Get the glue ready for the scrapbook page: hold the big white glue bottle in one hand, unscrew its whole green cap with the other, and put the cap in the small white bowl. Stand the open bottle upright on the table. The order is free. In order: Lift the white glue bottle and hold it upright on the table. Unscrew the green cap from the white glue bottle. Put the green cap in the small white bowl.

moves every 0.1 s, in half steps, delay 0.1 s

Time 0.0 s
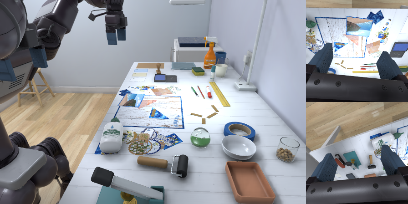C527 R415538372499600499525501597094e430524294 L457538481501600500524500597094e397486543

hold
R504504502500502500500 L500500500500508500500
R510510505500508500500e496492496 L500500500500520500500
R519518512500516500500e493484493 L500500500500542500500
R528528519500524500500e494482497 L500500500500566500500
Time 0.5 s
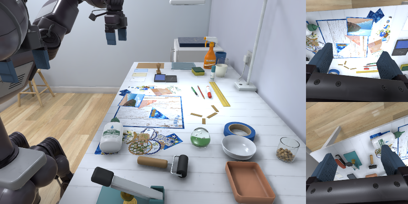C527 R417540373499600499531501595094e429522293 L457538481501600500540500592094e398487544

R538538524500530500500e496480500 L500500502500586500500
R544546526500536500500e505496507 L500502500500600500500
R548548527500538498500e514514517 L502500498500608500500
R547548530500538498500e520524522 L500500500500610500500
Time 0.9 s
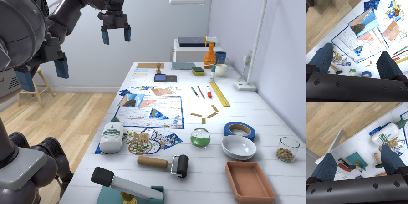C527 R426550379499600499554501584094e430522295 L457538481501600500591500542094e401493547

R545546530502540498500e518524522 L500500502500610500500
R546548528502540500500 L500500500500608500500
R548548528500538500500 L500500498502608500500
R547548530500538500500 L500500500502610500500
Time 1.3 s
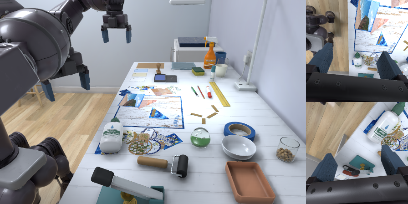C527 R436560385499600500576501565094e435528300 L457538481500600500593500462094e403497549

R548548528500538498500 L500500502500610500500
R546548528500538498500 L500500500500608500500
R546546528500538498500 L500500500500608500500
R546548528502538500500 L500500500500610500500
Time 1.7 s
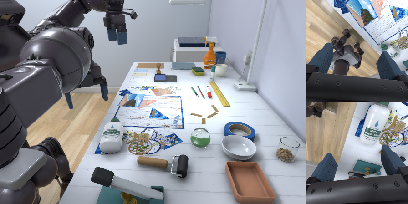C527 R447571391500600499592501540094e438534306 L457538481501600500535500406094e404499549

R546548528502538500500 L500500500500608500500e508514505
R544546528500538498500 L500500498500604500500
R540540526500532498500 L500500500500588500500
R530532519500524500500 L500500502500568500500
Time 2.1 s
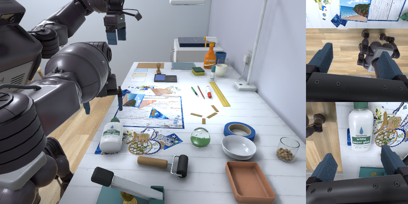C527 R456581397500600500599500513094e441539312 L457538481501600500461500408094e405501550

R519520510500516500500 L500500500500544500500
R509510507500508498500 L500500500500520500500
R504502504 L500500500500506500500
R502500500500502500500
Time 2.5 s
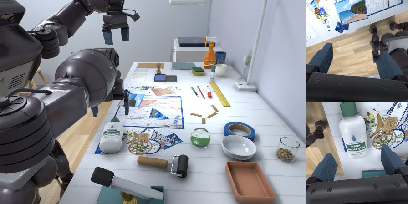C527 R459584399500600500600500505094e442541315 L457538481501600500443501418094e405501550

hold
hold
hold
R500510500e504518498 L500510500500500502500e498498496
R500528500502500502500e510560499 L504528498e493494489
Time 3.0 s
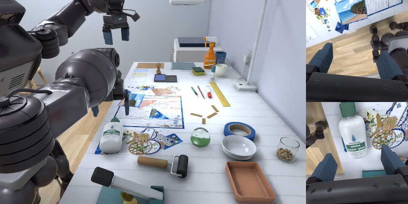C527 R459584399500600500600500505094e442542315 L457538481501600500443500418094e405501550

R500544500502500504500e518592500 L506542499502500504500e486494483
R500542498e522592502 L502538498e478500480
R500520500e518566504 L496520500500500498500e473504485
R500496500498500496500e510532505 L492500503499500494500e476502496
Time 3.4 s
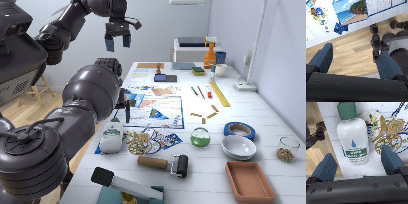C527 R459593398498600501600502505094e446561315 L458547481498600501443500418094e402501546

Re502508504 L494494503e486498501
R498498502
R500506500500500500500
hold
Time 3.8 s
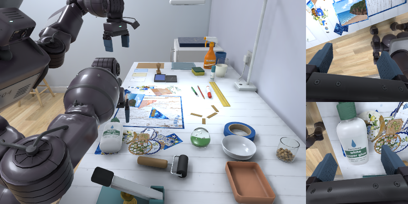C527 R459591399500600500600500505094e446562315 L457546481501600500443501418094e400501546

hold
R498510500
R496524502e498498496
R494540503e501492494
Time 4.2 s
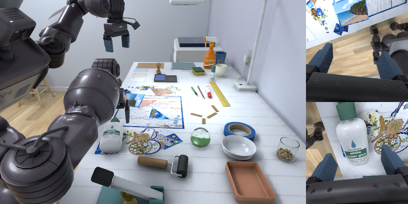C527 R459593399500600500600500505094e446562315 L457546481501600500443501418094e400501546

R494550503e496506496
R494556501e494524497
R498552500
R500540500
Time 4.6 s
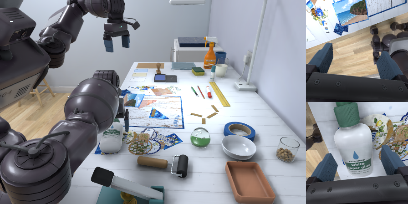C527 R457604399500600500600500505094e445565314 L457546481501600500443501418094e400501546

R500528500
R498516500
R500508500500500500460
R500504500500500500460
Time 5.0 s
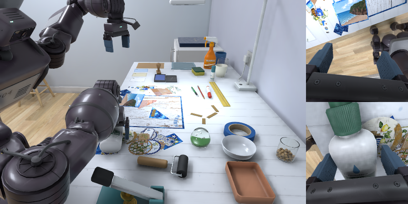C527 R457609399500600500600500505094e444568314 L457546481501600500443501418094e400501546

R500502500500500500460
R500502500500500500460
R500502500500500500460
R500502500500500500490
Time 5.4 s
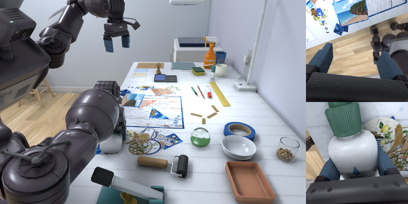C527 R457610399500600500600500505069e444568314 L457546481501600500443501418094e400501546

R500502500500500500490
R500502500500500500490
hold
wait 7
R500496500
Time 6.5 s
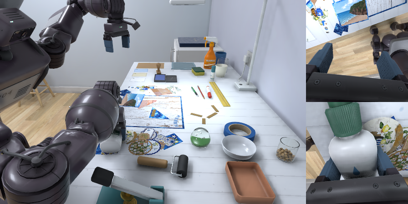C527 R457610399500600500600500505069e444568314 L457546481501600500443501418094e400501546

R500486500502500498500
R502466500508502497500
R502452498514506495500
R501444494523510492500
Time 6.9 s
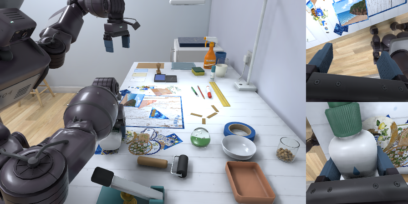C527 R458602399503600508600497501069e444566312 L457546481501600500443501418094e400501546

R501440492529512491500
R503438492531514489500
R503440492533514487500 L500500498
R503448488533514487500 L501502494
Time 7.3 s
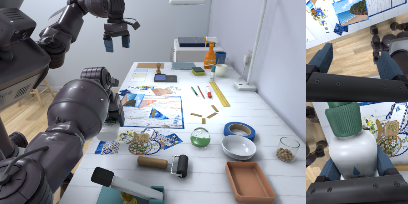C527 R458590397513595528599489491069e439565302 L457546481501600500443501418094e400501546

R503458484533514489500 L499502484500504500464
R502470482533514489500 L500502462500512500500
R502482478533514487500 L499504442500516500500
R502492480527510490500 L502506438500516500500
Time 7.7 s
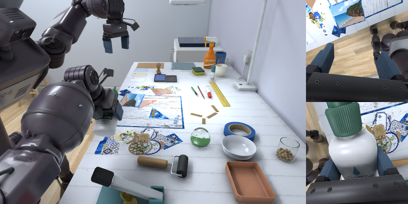C527 R458583394526584548596484477069e429569290 L457547473501600500437501422075e410505546

R501496484521508492500e463514464 L501506442500516500500
R501496486517508494500 L501504446500516500500
R499496484517508494500 L501504444500514500500
R501496484519508494500 L502506438500516502500e631596454
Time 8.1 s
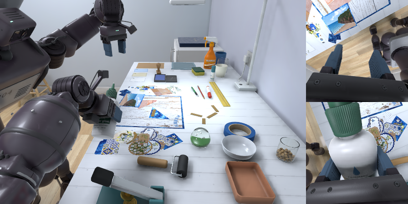C527 R458582390533575558593483469069e422572284 L457548460501600500428501430058e436522542

R501496484521508492500 L500506434500518502500e616570436
R502496480523508492500 L499504428500520500500e599540429
R500494476525510490500 L498506413500524500500e594520414
R501496472529514489500 L501510400500528500500e594510396
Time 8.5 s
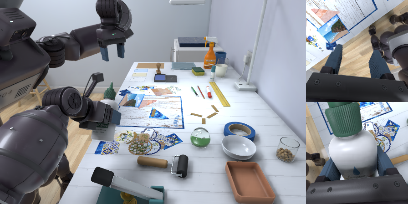C527 R459581386542562567590483460069e411576277 L457549444500600500418500442058e459532525

R501494470533514487500 L502510390500528500500e582490391
R501494470535514487500 L500508390500528500500e570484392
R501500472533514487500 L500506392498530500500e554474393
R501510472533514487500 L500508390498530502500e548486392
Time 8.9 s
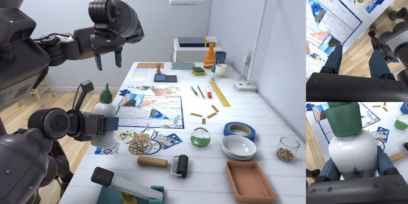C527 R459581380554539574583487446069e396585272 L457551420500600501408500461058e474529501

R502518474535514487500 L500508390498530500500e540488389
R502528476535514489500 L500508390498530500500e530484394
R502532478531514489500 L502508392498530500500e522490394
R500532480529514489500 L502506390498530500500e516500389
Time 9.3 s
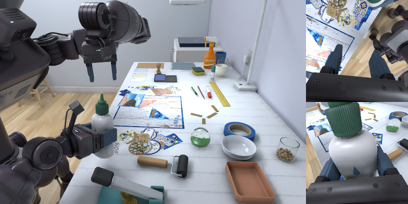C527 R459585375565514575576494436069e378600274 L456553396500600500401500483058e481526476

R499528484525512492500e432570538 L502508392500528502500e510508392
R501520488517508494500e451552534 L503508398498526502500e503508400
R501510494508504497500 L502506418498522500500
R498504498504502498500 L502504440498516500500
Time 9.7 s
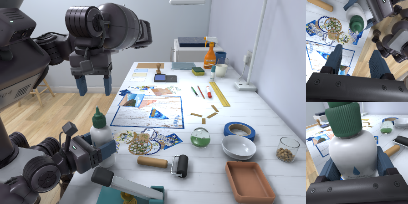C527 R459590372570501572572500430069e368610280 L456554374500600501400500503058e482527454

L503502466498510502500
L503502486
hold
hold
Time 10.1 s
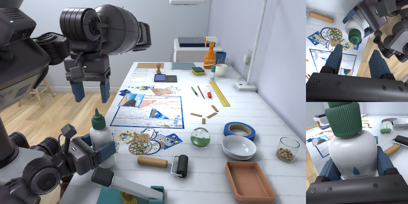C527 R459590372570500571571500430069e367611281 L456555369499600500400499508058e482528450

L500500500
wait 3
R500498500
hold
R500498500
hold
hold
R500502500 L502510500
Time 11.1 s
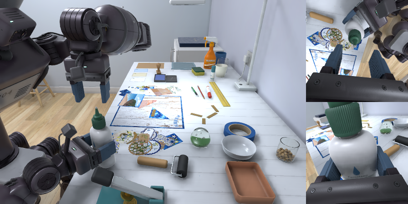C527 R459590372570500572572500430069e367611281 L456555369499600500400499507058e482528450

R500508500 L502524498
R500516500 L504542496
R500520500 L505554494
R500520500 L506560497e504528502
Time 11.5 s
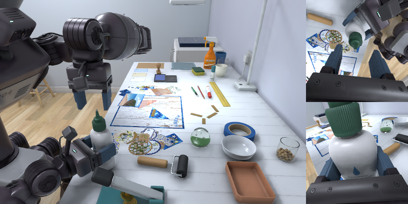C527 R459593372570500571571500430069e366611281 L457563369499600500400499507058e482534450

R500518500 L504560496500500500491e503526506
R500516500 L502554498
L502546498
L502534498
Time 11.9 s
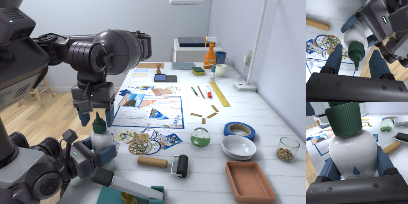C527 R459594372570499572572500430069e366611281 L458575368499600500400499507057e483539451

L502522500
R498514500 L502510500
L502504500500500498460
R498516500 L500500500500500498460
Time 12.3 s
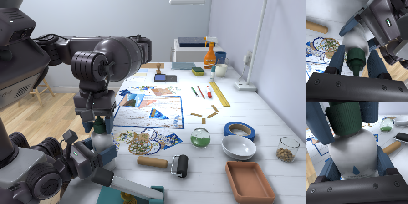C527 R459594372570498572572500430069e366612281 L458578368500600500400500507036e483541451

L500500500500500500464
hold
R500518500
hold
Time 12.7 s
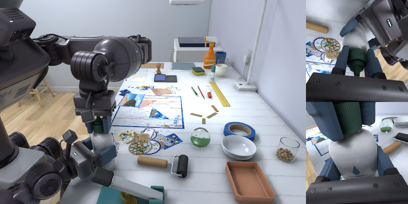C527 R459594372570498572572500430069e366612281 L458578368500600500400500507035e483541451

hold
R500510500 L500500500500454500500
R500504500 L500500500500408500500
R500502498 L500500500500390500500e500494502
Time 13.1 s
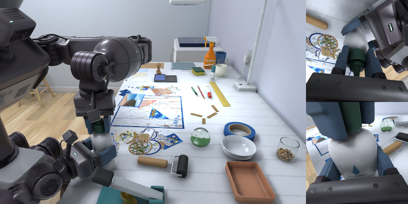C527 R459594373569499572572500431069e366611280 L458578368500600500403500476035e483542451

L498500500500388500500
L498500500500388500500
L498500500500388502500e500492500
L498500500500390502500
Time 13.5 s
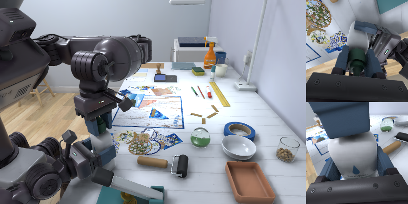C527 R459594372570499572572500430069e365612281 L458578368500600500453500412035e483540451

L498500498500390500500
L498500498500390500500
L498500498500388500500e498492498
L498500498500388500500
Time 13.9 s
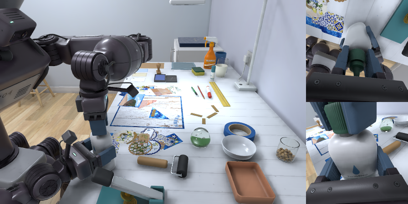C527 R459594372570498572572500430069e365611281 L458578368501600500533500406035e483539451

L496500498500390502500
L498502498500390502500e500494498
L498500498500388500500
L498500496500388500500
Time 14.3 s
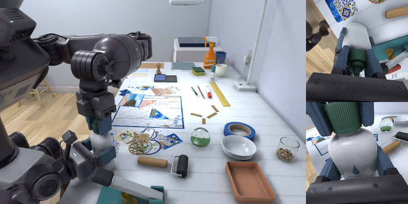C527 R459594372570499571571501430069e365611281 L458578369501600500592499460035e483538451

L500500496500390500500
L500500496500390500500e498492498
L500500498500388500500
L500500498500388500500
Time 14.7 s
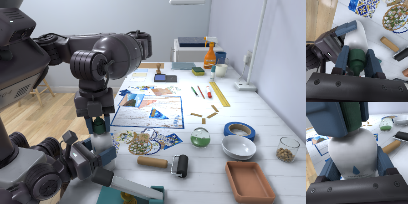C527 R459594372570499571571501430069e365611281 L458578369501600500591499541035e482537451

L502500498500390500500e500490498
L502500496500390500500
L502500496500388500500
L502500498500388500500e500492500
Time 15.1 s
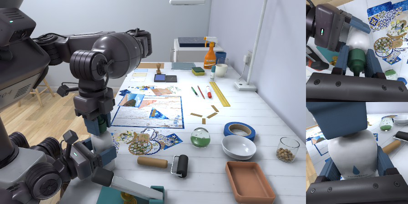C527 R459594372570500571571501430069e366612281 L458578368500600500532500595035e483535451

L502500498500388500500
L502500498500388500500
L502500498500392500500e498488500
L502500500500402500500
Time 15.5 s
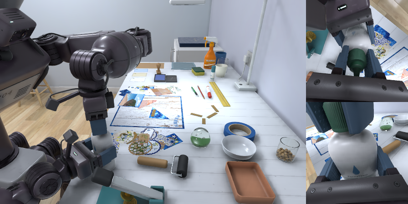C527 R459594372570500571571501430069e366612281 L458577368500600500453500588035e482533451

L502500500500418500513
L502500500500448500500
L502500500500476502500
hold
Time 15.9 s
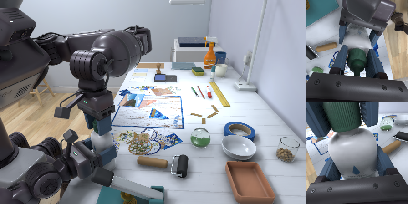C527 R459594372570500572572500430069e366611281 L458577368500600500421500561048e482533451

hold
hold
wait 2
L500500500500546500500
L500500500500592500500e500502498
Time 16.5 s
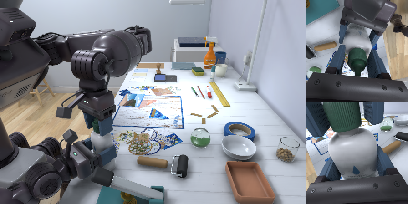C527 R459594372570500571571500430069e366611281 L458577368500600500430500571048e482533451

L500500500500608500500
L500500500500610500500
L500502500500610500500e500508500
L500500500500610500500
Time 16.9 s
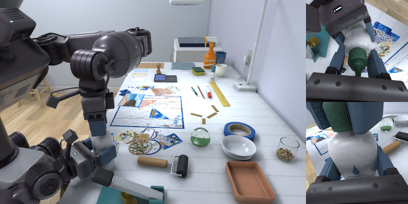C527 R459594372570500571571500430069e366611281 L458578368500600500504500600048e482535451

L500498500500610500500
L500502500500610500500e502506500
L502502500500610500500
L500500500500610500500
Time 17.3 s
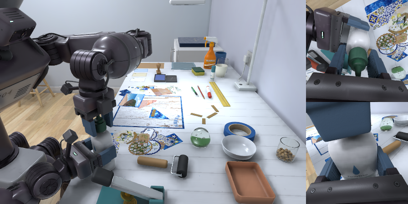C527 R459594372570500572572500430069e366612281 L458577368500600500577500564048e483536451

L500500500500610500500e500504500
L500500500500610500500
L500498500500610500500
L500500500500610502500e500506500
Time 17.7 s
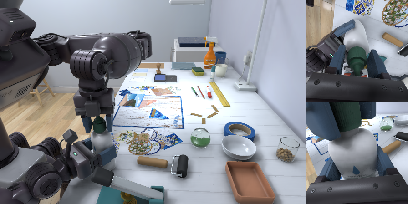C527 R459594372570500571571500430069e366612281 L458577368501600500599499487048e483538451

L500500498500610502500
L500500500500610500500
L500502500500610500500e500504500
L500502500500610500500
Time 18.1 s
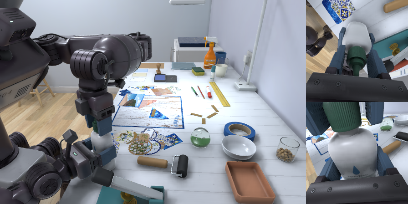C527 R459594372570500572572500430069e366611281 L458577368500600500557500418048e483539451

L500500500498610500500
L500500500500610500500e502502504
L502500500500610500500
L500500498500610500500
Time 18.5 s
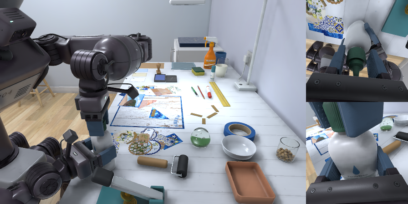C527 R459594372570500571571500430069e366612281 L458577368500600500478500402048e483540451

L500500500500610500500e500504500
L502500500500610500500
L500500500500610500500
L500502500500608502500e500502500
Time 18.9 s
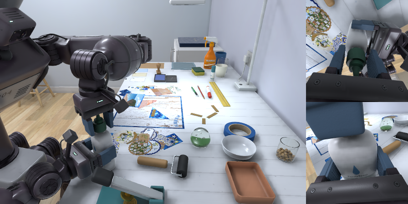C527 R459594372570500571571500430069e366611281 L458577368500600500413500451048e483541451

L500500500500600502500
L500500500498586500500
L500502500500552500500
L502500500500518500500
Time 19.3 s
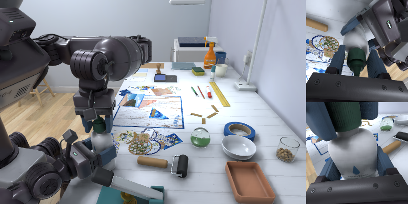C527 R459594372570500572572500430069e366611281 L458578368500600500400500509048e483542451

hold
L500500500500500500460
L500500500500500500460
L500500500500500500460
hold
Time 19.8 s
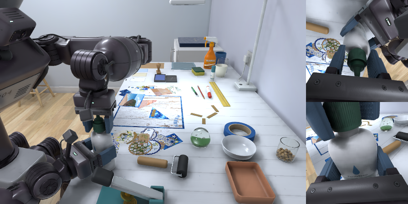C527 R459594372570500571571500430069e366611281 L458577368500600500401500510048e483542451

L500500500500500500460
L500500500500500500490
L500500500500492500490
L500500500500454500490e500494500
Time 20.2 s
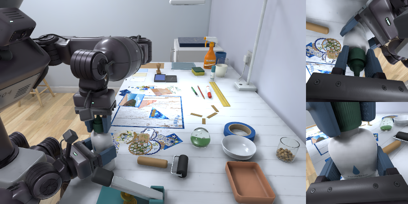C527 R459594372570500571571500430069e366611281 L458577368500600500400500510035e483542451

L500500500500412500500
L500500500500394500500
L500500500500390500500e500494500
L500500500500390500500
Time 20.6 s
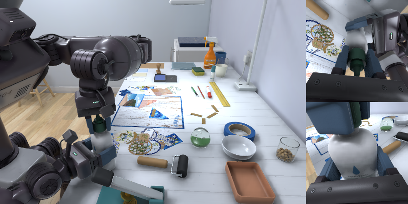C527 R459594372570499572572500430069e366611281 L458577368500600500414500448035e483541451

L498500500500390500500
L498500500500390500500e500492500
L498500498500390502500
L498500498500390502500
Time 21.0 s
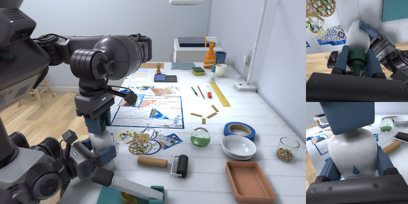C527 R459594372570499572572500430069e365611281 L458577368501600500481500402035e483539451

L498500498500390502500e500494500
L498498498500390500500
L498498498500390500500
L498498498500390500500e500494500
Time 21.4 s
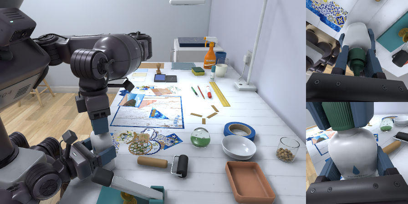C527 R459594372570499572572501430069e365612281 L458577368501600500559500419035e483538451

L500498498500390502500
L500498498500390502500
L500498498500390500500e498490496
L498498498500390500500
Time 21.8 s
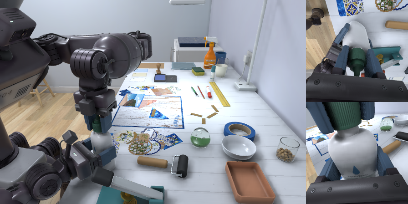C527 R459594372570499571571501430069e365611281 L458577369501600500599499489035e483537451

L500498496500390500500
L500498498500390502500e500490500
L500498498500390502500
L500498498500390500500
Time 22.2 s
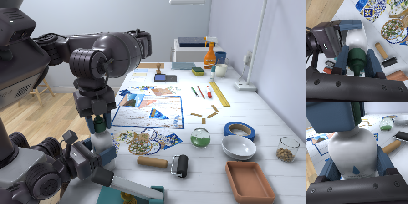C527 R459594372570500571571501430069e366612281 L458577369500600500575500566035e483535451

L502498496500390500500e498488500
L502498498500390500500
L502496498500390498500
L502500498500390498500
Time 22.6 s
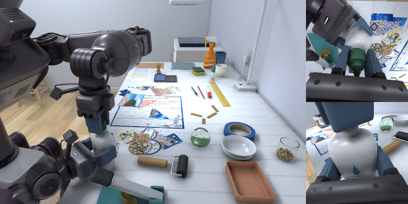C527 R459594372570500571571500430069e366611281 L458576368500600501502499600035e482533451

L502500498500392500500e500488502
L500498500500400500500
L500494500500414498500
L500492500500448500500
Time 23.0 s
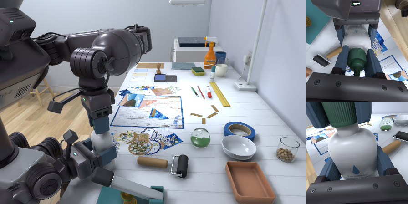C527 R459594372570500571571500430069e366612281 L458576368500600501432499573035e482531451

L500492500500482500500
L500494500
L500498500500500500500
hold
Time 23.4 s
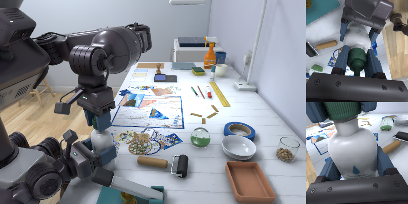C527 R459594372570500571571500430069e366612281 L458574368500600501421500562035e482530451

hold
L500494500
L500488500
R500502500 L500476500
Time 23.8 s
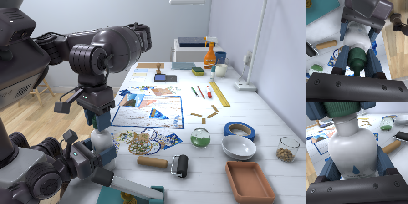C527 R459594372570500571571500430069e366611281 L458573368500600500421500562035e482530451

L500468500
R500504500 L500462500500506500500
R500504500500500500525 L500462500500514500500
L502472500500524500500
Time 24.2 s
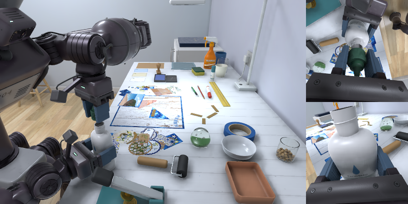C527 R459594372570500572572500430069e366611281 L458565368500600500425500566035e481526451

R500506500 L502484500500530500500e498490500
L500490500500534500500e500494502
L500492500500540500500e500498500
L500498500500564500500e502508500
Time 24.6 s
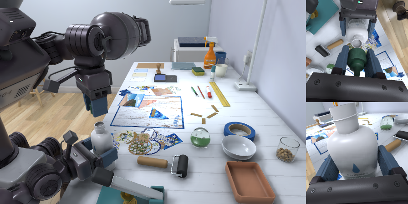C527 R459595372570500572572500430094e365612281 L458563368500600500444500583035e481525451

L500498498500592500500
L500500500500606500500
L500500500500608502500e502514498
R496500496 L500500500500610502500
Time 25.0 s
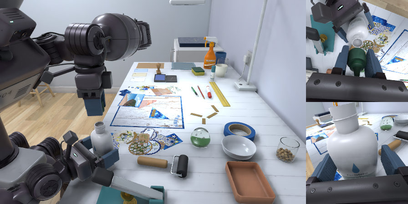C527 R459595372570500571571500430094e365612281 L458562368500600500515500599035e482528451

R489498489 L500500498500610500500
R480498480 L500502500500610500500e500512498
R471496469 L500502500500610500500
R462490458 L500500500500610500500
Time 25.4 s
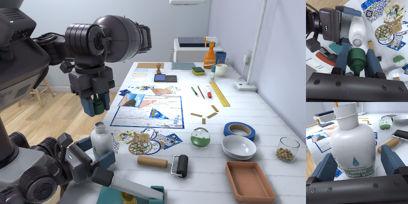C527 R455594368570500571571500430094e360607277 L458562368500600500583500555035e482531450

R456490454 L500502500500604500500e502510498
R458486456 L504502500500578500500
R461482460 L508500501500552500500
R473484471 L514500501500540498500
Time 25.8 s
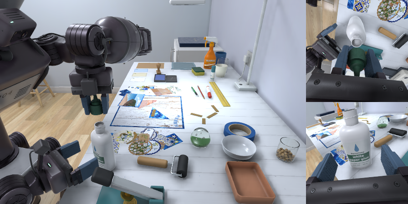C527 R446591359570500572572500430094e349594268 L459563368500600500600500498035e482533450

R484490482 L520504504500538498500
R493496491 L532506505502538496500
L544506506503538494500e499482516
R500500500 L563508510503538492500e498468524
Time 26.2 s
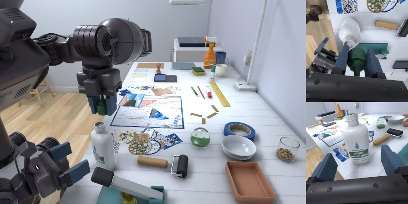C527 R443590356570500572572500430094e346590266 L466564369503600501595497469035e482533452

L579510511503538490500e500482524
R502504500498500500500 L589516512503538488500e502502520
L591516512503536488500e502504518
R500498500 L587512512503536488500
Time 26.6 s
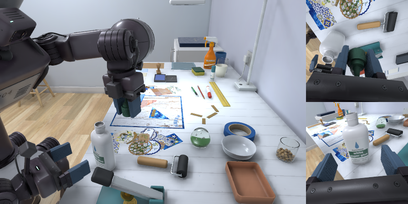C527 R444590356570500572572500430094e347590265 L484567372511599501582491444035e483531457

R498498500 L587512512505538488500
L589514510505536488500
L589514510503536488500
L587514512503538486500e501502510
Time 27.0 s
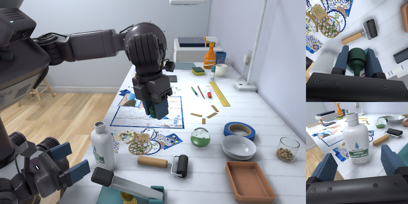C527 R443590356570500572572500430094e347590265 L504570374520598501563488423035e483533459

L587514512503538486500e501504508
L585518510503536488500e502518504
L586522508503536488500
L586526508503538488500
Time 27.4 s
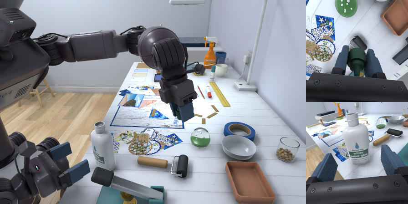C527 R443590356570500572572500430094e347590265 L523574376528596497538486409035e483536460

L584528508503538488500
L584528508503536488500
L584528508503536488500
L584528508501538488500
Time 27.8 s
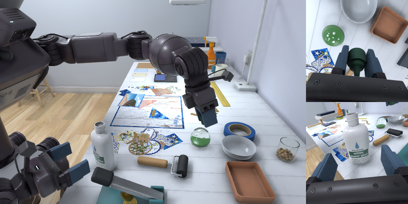C527 R443590356570500572572500430094e347590265 L541580378534594491510487401035e483540458

L584528508501538486500e500516480
L580528507503534488500e499514472
L572524505503532488500e497516466
L554520503501524492500
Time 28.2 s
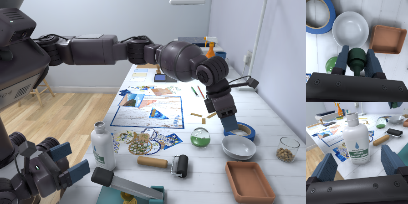C527 R443590356570500572572500430094e347590265 L559586380538591484483490402035e483544452

L536510501501516494500
L518504500500508496500
hold
hold
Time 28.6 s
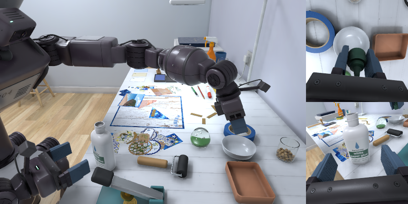C527 R443590356570500572572500430094e347590265 L564587380540590481475491404035e482545449

hold
L504512500
L510526503
L514544503
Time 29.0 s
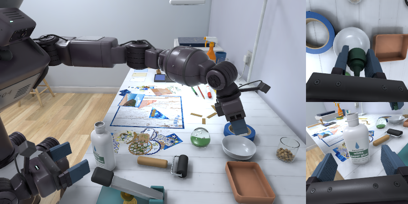C527 R443590356570500572572500430094e347590265 L565590381540590481475491404035e482547448

L514554499
L512554497
L510548497
L508538499
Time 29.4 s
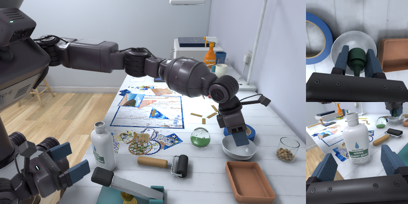C527 R443590356570500572572500430094e347590265 L567601381539590481475491404035e481553442

L504530496
L502520498
L502510500500500500510
L502504500500502500507
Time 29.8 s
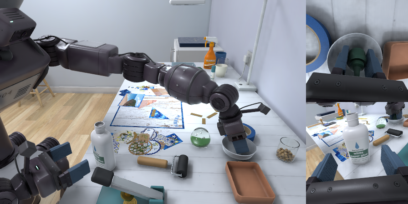C527 R443590356570500572572500430094e347590265 L568606380540590481475491404035e479555439

L500504498
L500502498500500500500
L500500500
hold
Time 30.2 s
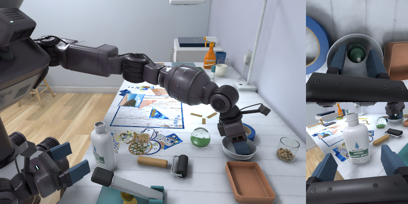C527 R443590356570500572572500430094e347590265 L568606380539590481475491404042e479556438

hold
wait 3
L498494500
L498486502
L496472504
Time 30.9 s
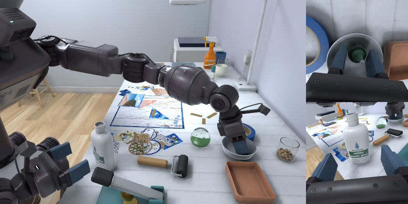C527 R443590356570500572572500430094e347590265 L568606380539590481475491404042e480555440

L494460503
L487450507
L479442510e512464549
L468436515e512458563
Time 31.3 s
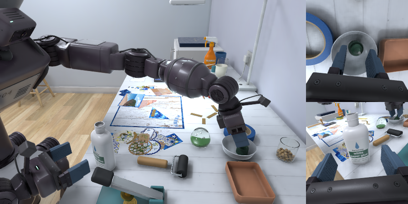C527 R443590356570500572572500430094e347590265 L566596381540590481475491404042e482549448

L456434520
L450438523
L449436525
L454446520
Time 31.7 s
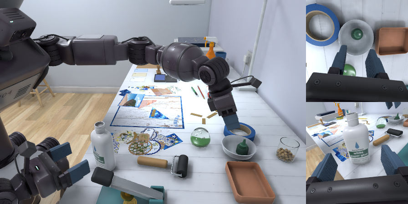C527 R443590356570500572572500430094e347590265 L557582386540590481475491404042e484541464

L466462515
L483482508
L494492503
hold
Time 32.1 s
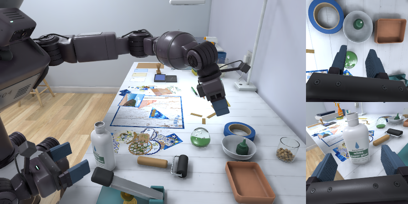C527 R443590356570500572572500430094e347590265 L550575389540590481475491404042e483539469

hold
hold
hold
hold
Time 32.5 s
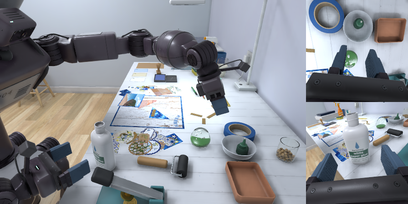C527 R443590356570500572572500430094e347590265 L550575389540590481475490404042e483539469

hold
hold
hold
hold
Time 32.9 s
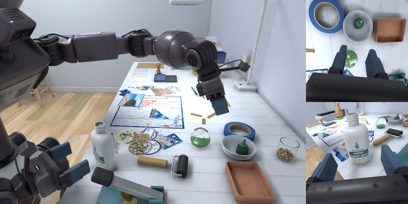C527 R443590356570500572572500430094e347590265 L550575389539590481475490404042e483539469

hold
hold
hold
hold
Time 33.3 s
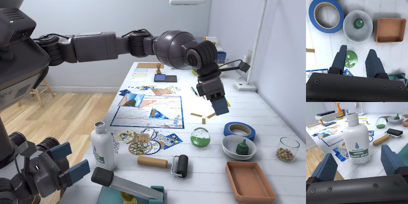C527 R443590356570500572572500430094e347590265 L550575389539590481475490404042e483539469

done
